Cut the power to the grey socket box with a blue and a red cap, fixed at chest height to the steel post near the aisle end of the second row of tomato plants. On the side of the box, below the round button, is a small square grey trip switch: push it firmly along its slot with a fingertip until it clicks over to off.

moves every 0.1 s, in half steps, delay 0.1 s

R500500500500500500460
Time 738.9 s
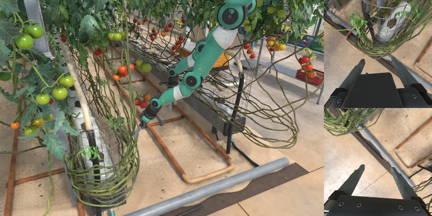C529 R517700611500600500539500592080e559596599 L467701536456588519539500592080e537606506

R503508515498502508460
R511518536496504522460
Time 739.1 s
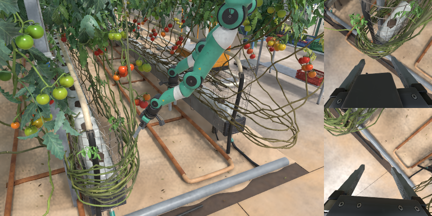C529 R517700611500600500539500592080e559596599 L467701536456588519539500592080e537606506

R522518556496506537460
R533510562499506544460
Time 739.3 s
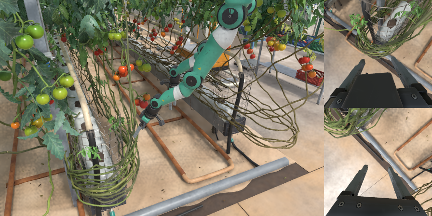C529 R518702614494600499540504592054e562599599 L467701536456588519539500592080e537606506

R542490561503506547460
R550470555509506548467
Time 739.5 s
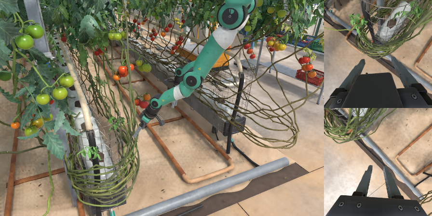C529 R521703620478598498541511591018e580608599 L467701536456588519539500592080e537606506

R554448550515506546500
R558428542519506545500
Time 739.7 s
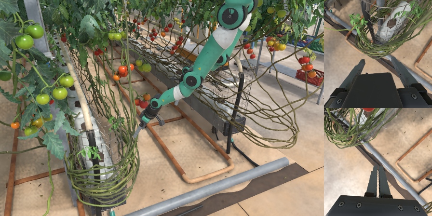C529 R524700623469595500541513590000e586610597 L467701536456588519539500592080e537606506

R562410533521506541500
R564396526525506539500
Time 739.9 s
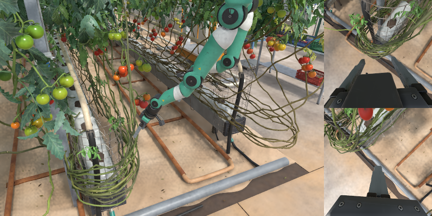C529 R529695627458590506541514590000e597613592 L467701536456588519539500592080e537606506

R564386519528504537500
R560380512530504533500
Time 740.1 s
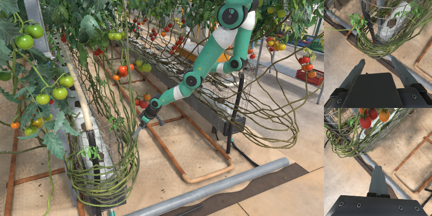C529 R535686629448585512541512591000e607614585 L467701536456588519539500592080e537606506

R556374507531506530500
R551372503530506526500
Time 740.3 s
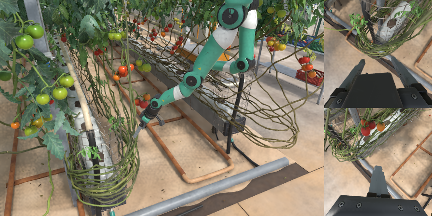C529 R540677630441578519541508591000e614613577 L467701536456588519539500592080e537606506

R540394501524506520500
R524434500
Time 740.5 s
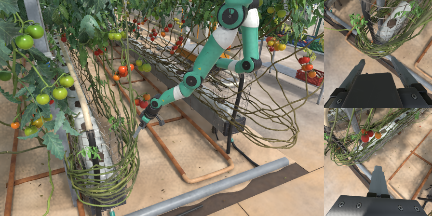C529 R544666630436572526542504591000e620611569 L467701536456588519539500592080e537606507

hold
R500492500
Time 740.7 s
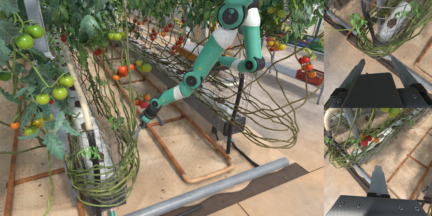C529 R546661630434569530543502590000e622609563 L467701536456588519539500592080e537606506

hold
hold
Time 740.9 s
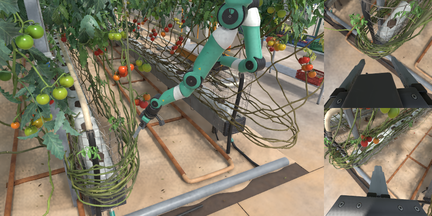C529 R546660630434569530543502590000e622608563 L467701536456588519539500592080e537606506

B501500501
B506503510
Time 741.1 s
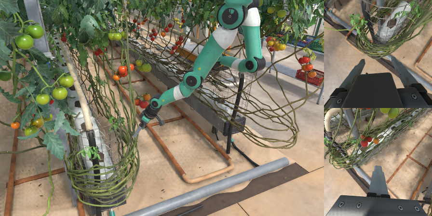C529 R546660630434569530543502590000e622608563 L467701536456588519539500592080e537606506

B515508525
B526514543
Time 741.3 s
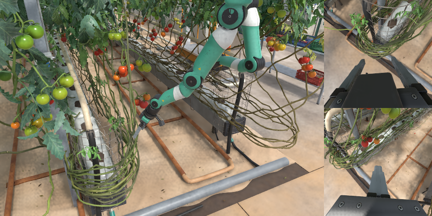C529 R543660629433569529541502591000e621608563 L466701534456588518537500593080e536606506

B535519558
B541523568
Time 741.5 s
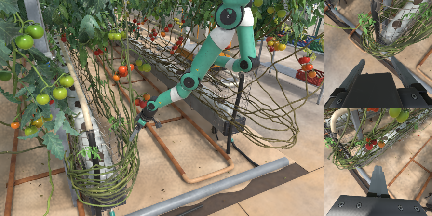C529 R527660624431569523533502594000e610608565 L458701523454588514529500596080e531606500

B544525573
B544526574
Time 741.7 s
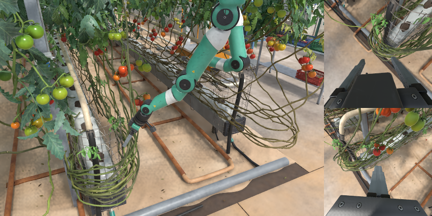C529 R513660619430569518526502597000e603608566 L452701512453588510522500598080e528606497

B542524570
B536521561
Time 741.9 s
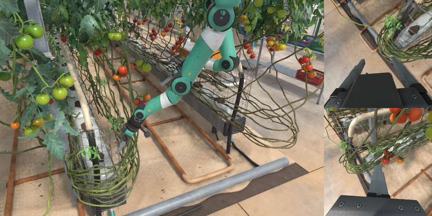C529 R495660609428569510516502599000e590609567 L446701497452588506511500599080e522606490

B528515548
B518510531
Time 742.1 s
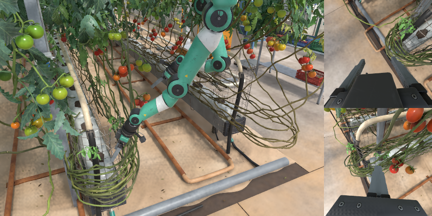C529 R481660600427569504507502600000e579609566 L441701484452588502503500600080e518606483

B509504515
B507501511
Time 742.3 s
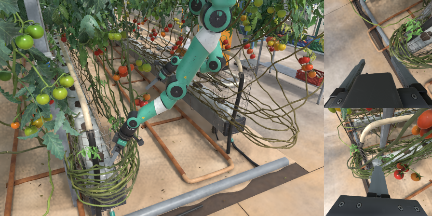C529 R475660596427569501504502600000e572609565 L440701478452588500499500600080e516606480

B514500522
B526502539
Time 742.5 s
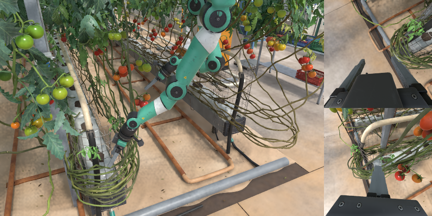C529 R473660595427569500502502600000e571608565 L440701477452588499498500600080e515606479

B538503555
B545504566
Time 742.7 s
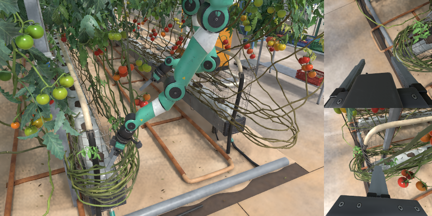C529 R460660588428569494494502600000e559608566 L437701468452588495489500599080e512606476

B549505573
B550505575
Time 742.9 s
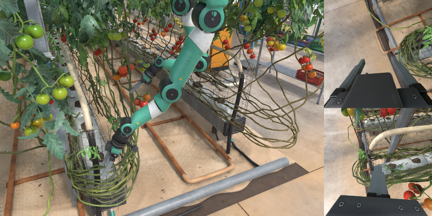C529 R448660581428569489486502599000e553608566 L434701459453588492482500598080e510606474

B548505572
B543504564
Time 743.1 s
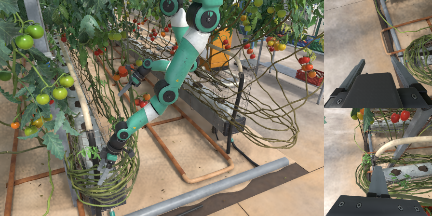C529 R433660569430569481476502597000e538608566 L432701446454588487472500596080e506606469

B535503552
B525502538
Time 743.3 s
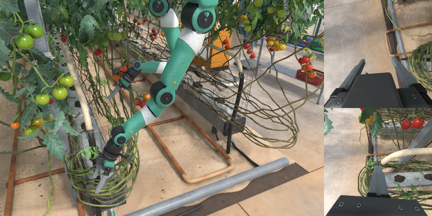C529 R422660557432569475468502595000e526609564 L431701435455588483463500593080e502606464

B513501521
hold
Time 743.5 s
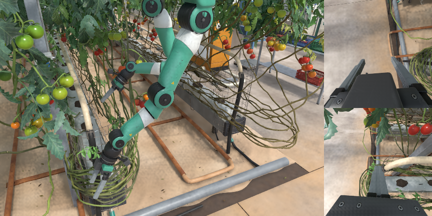C529 R416660551433569472463502593000e518609562 L431701429456588480459500591080e500606461

hold
hold
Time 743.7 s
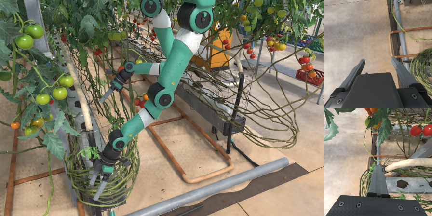C529 R415660550433569472462502593000e516609561 L432701429456588480458500591080e500606460

hold
hold
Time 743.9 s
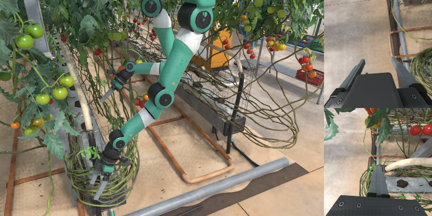C529 R416660551433569472463502593000e517608562 L432701429456588480459500591080e500606461

R459480507493502515500
R418460515488504528500
R385440531482508541500
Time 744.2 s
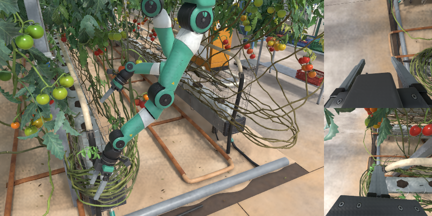C529 R415660551432568471463502593000e516609561 L432701429456588480459500591080e500606461

R379432547483512546500
R385426565486516546500
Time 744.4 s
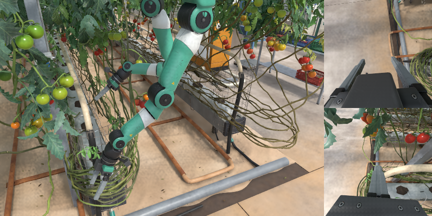C529 R406656552425559469464502593000e511610561 L432701429456588480459500591080e500606461

R392424582489520544500
R402422594492524542500
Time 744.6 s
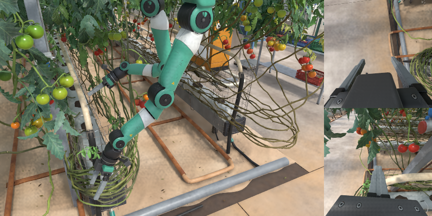C529 R396650557417547470467503594000e506612560 L432701429456588480459500591080e500606461

R413424606494526541500
R425426616496528539500
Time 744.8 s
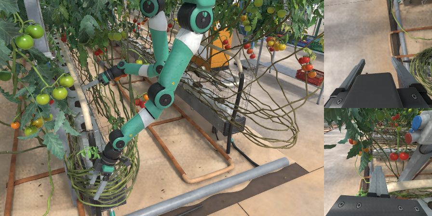C529 R388644564411536474472502596000e500613561 L432701429456588480459500591080e500606461

R435428623496530537500
R445430631498534533500
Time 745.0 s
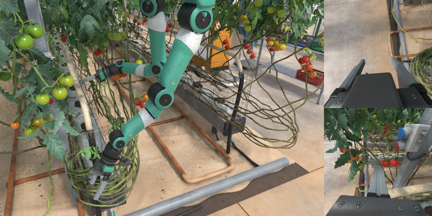C529 R380636575404523482481500598000e493614563 L432701429456588480459500591080e500606460

R454434634499534530500
R465436639499536527500
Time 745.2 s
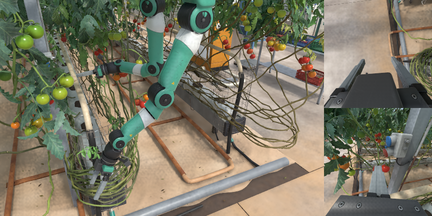C529 R376632583402516488488500599000e491614564 L432701429456588480459500591080e500606460

R467442635498534526500
R450460603500526517500
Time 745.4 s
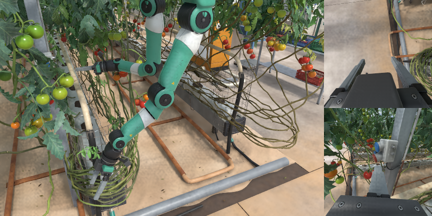C529 R373627594400508497497499600000e487614566 L432701429456588480459500591080e500606460

R428478562
R422492528
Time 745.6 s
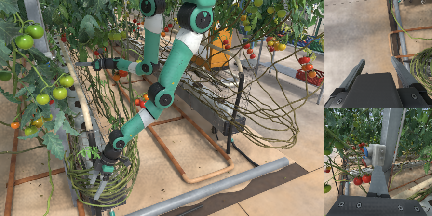C529 R370622604400502506506500600000e483614569 L432701429456588480459500591080e500606460

R432498508
R455502502
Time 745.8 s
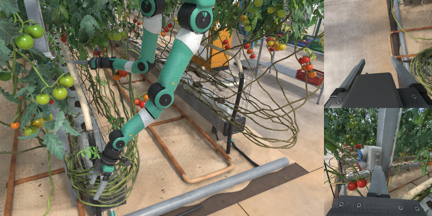C529 R363621607400500508508500600000e477613572 L431701429456588480459500591080e500606460

R474502501
R488502501
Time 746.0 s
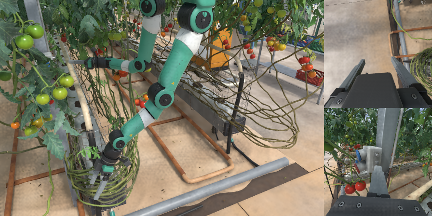C529 R358621608400500509509500600000e473612574 L431701429456588480459500591080e500606461

hold
hold
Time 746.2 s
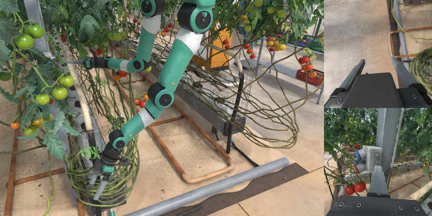C529 R357621608400500509509500600000e472611574 L432701429456588480459500591080e500606461

hold
R463494503
R430490505498500501500
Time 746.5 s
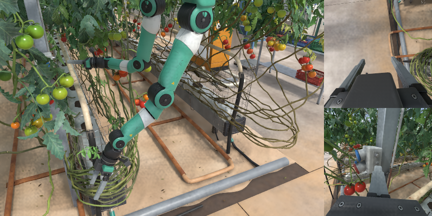C529 R357622608400500509509500600000e471611574 L432701429456588480459500591080e500606461

R410488507
R416494505
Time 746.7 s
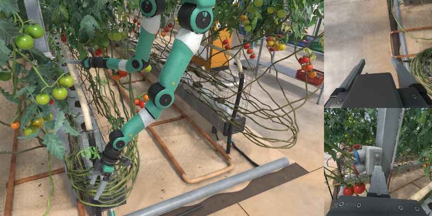C529 R353621608400500509509500600000e468610576 L432701429456588480459500591080e500606461

R437500505
R453500503
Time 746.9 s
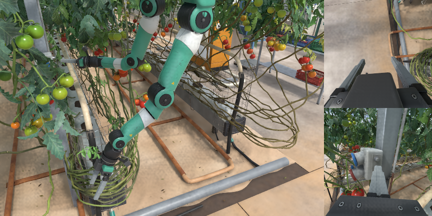C529 R345620608400500509509501600000e461607578 L431701429456588480459500591080e500606461

R471502503
R481504501
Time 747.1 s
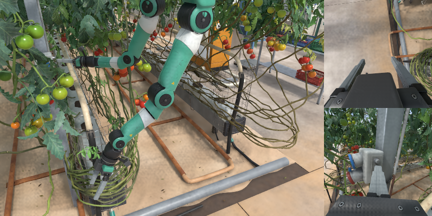C529 R341620609400500509509500600000e457605579 L431701429456588480459500591080e500606461

R491510501
R496518501
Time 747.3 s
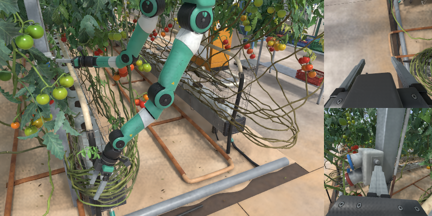C529 R339620609400500509509501600000e455604580 L432701429456588480459500591080e500606461

R498526501
R499532503
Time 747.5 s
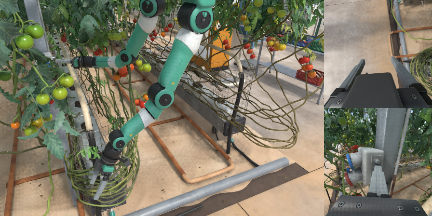C529 R339621609400500508508501600000e454604580 L432701429456588480459500591080e500606461

R499534503
R499530503
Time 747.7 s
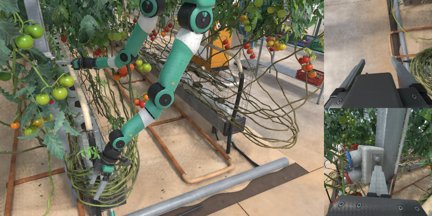C529 R339623609400500509509501600000e453603581 L432701429456588480459500591080e500606460

R501522502
R501512502
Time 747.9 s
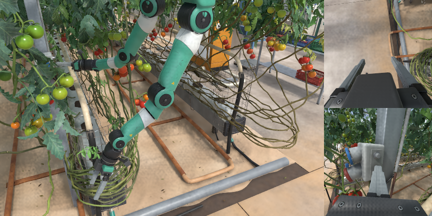C529 R338626609400500509509500600000e452602582 L432701429456588480459500591080e500606461

R503500501
R509494499
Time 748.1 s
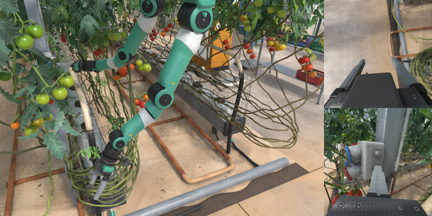C529 R338627609400499508508500600000e451602582 L431701429456588480459500591080e500606461

R534492496
R555490496
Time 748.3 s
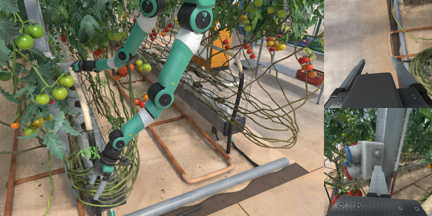C529 R339627609400500508508500600000e452602582 L431701429456588480458500591080e500606460

R553494495
hold
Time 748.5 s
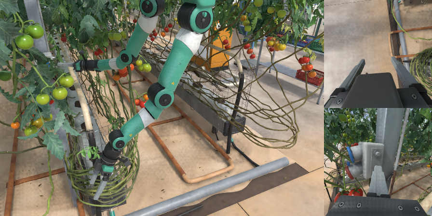C529 R342626609400500508508501600000e456605580 L431701429456588480458500591080e500606461

R512498499501500502500
hold
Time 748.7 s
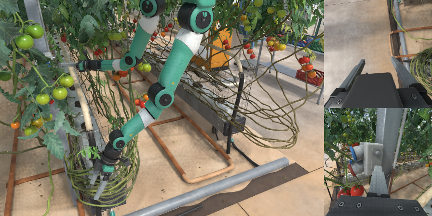C529 R346626609400500509509501600000e461607579 L432701429456588480458500591080e500606461

hold
hold
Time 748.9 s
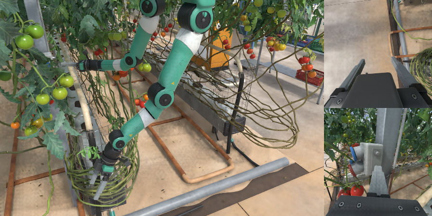C529 R347626609400500509509500600000e461607579 L431701429456588480458500591080e500606461

hold
R538494495500500500540
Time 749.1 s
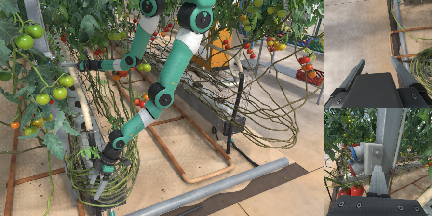C529 R347626609400500509509500600000e461607579 L432701429456588480459500591080e500606461

R575490492500500500540
R611488488500500500540
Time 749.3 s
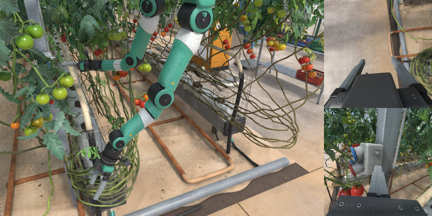C529 R349625608400500508508500600000e462608578 L431701429456588480458500591080e500606461

R619484488500500500540
R600484489500500500540
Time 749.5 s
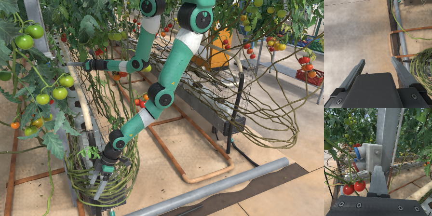C529 R358624608400500509509500600000e470611575 L432701429456588480458500591080e500606461

R575488492500498500540
R543492495500498500540
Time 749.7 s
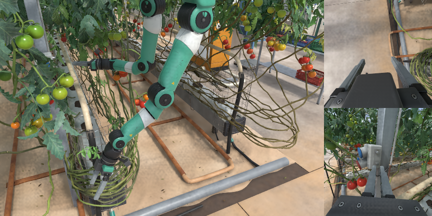C529 R367623607400500509509500600017e478613571 L432701429456588480458500591080e500606460

R520496498500500500540
R506498498500500500540
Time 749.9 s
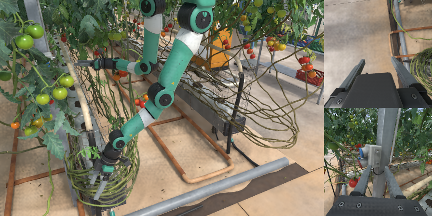C529 R370623606400501508508500600046e482613569 L432701429456588480458500591080e500606461

R500498500501500502526
hold
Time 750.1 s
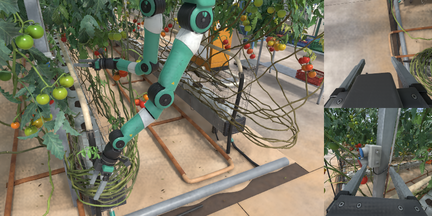C529 R370623606400501508508500600075e483614569 L432701429456588480458500591080e500606461

hold
hold
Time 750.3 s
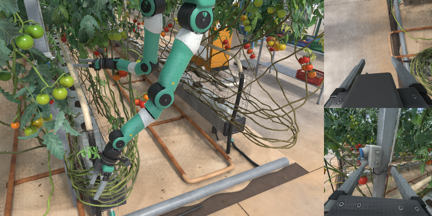C529 R370623606400500508508500600079e483614569 L432701429456588480459500591080e500606461

hold
hold
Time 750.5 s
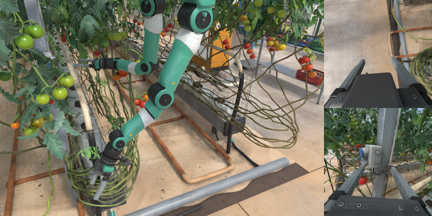C529 R370623606400500508508500600079e483614569 L432701429456588480459500591080e500606461

hold
hold
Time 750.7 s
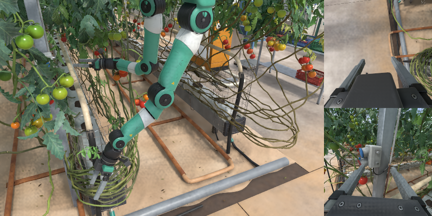C529 R370623606400500508508500600079e483614569 L432701429456588480459500591080e500606461

hold
hold
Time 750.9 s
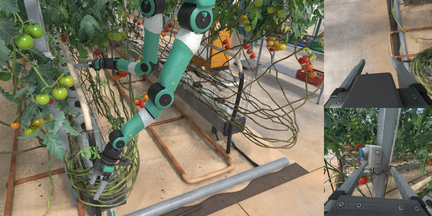C529 R370623606400500508508500600079e483614569 L432701429456588480459500591080e500606461

hold
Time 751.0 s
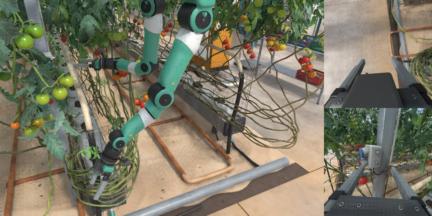C529 R370623606400500508508500600079e483614569 L432701429456588480459500591080e500606461

hold
hold
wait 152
done
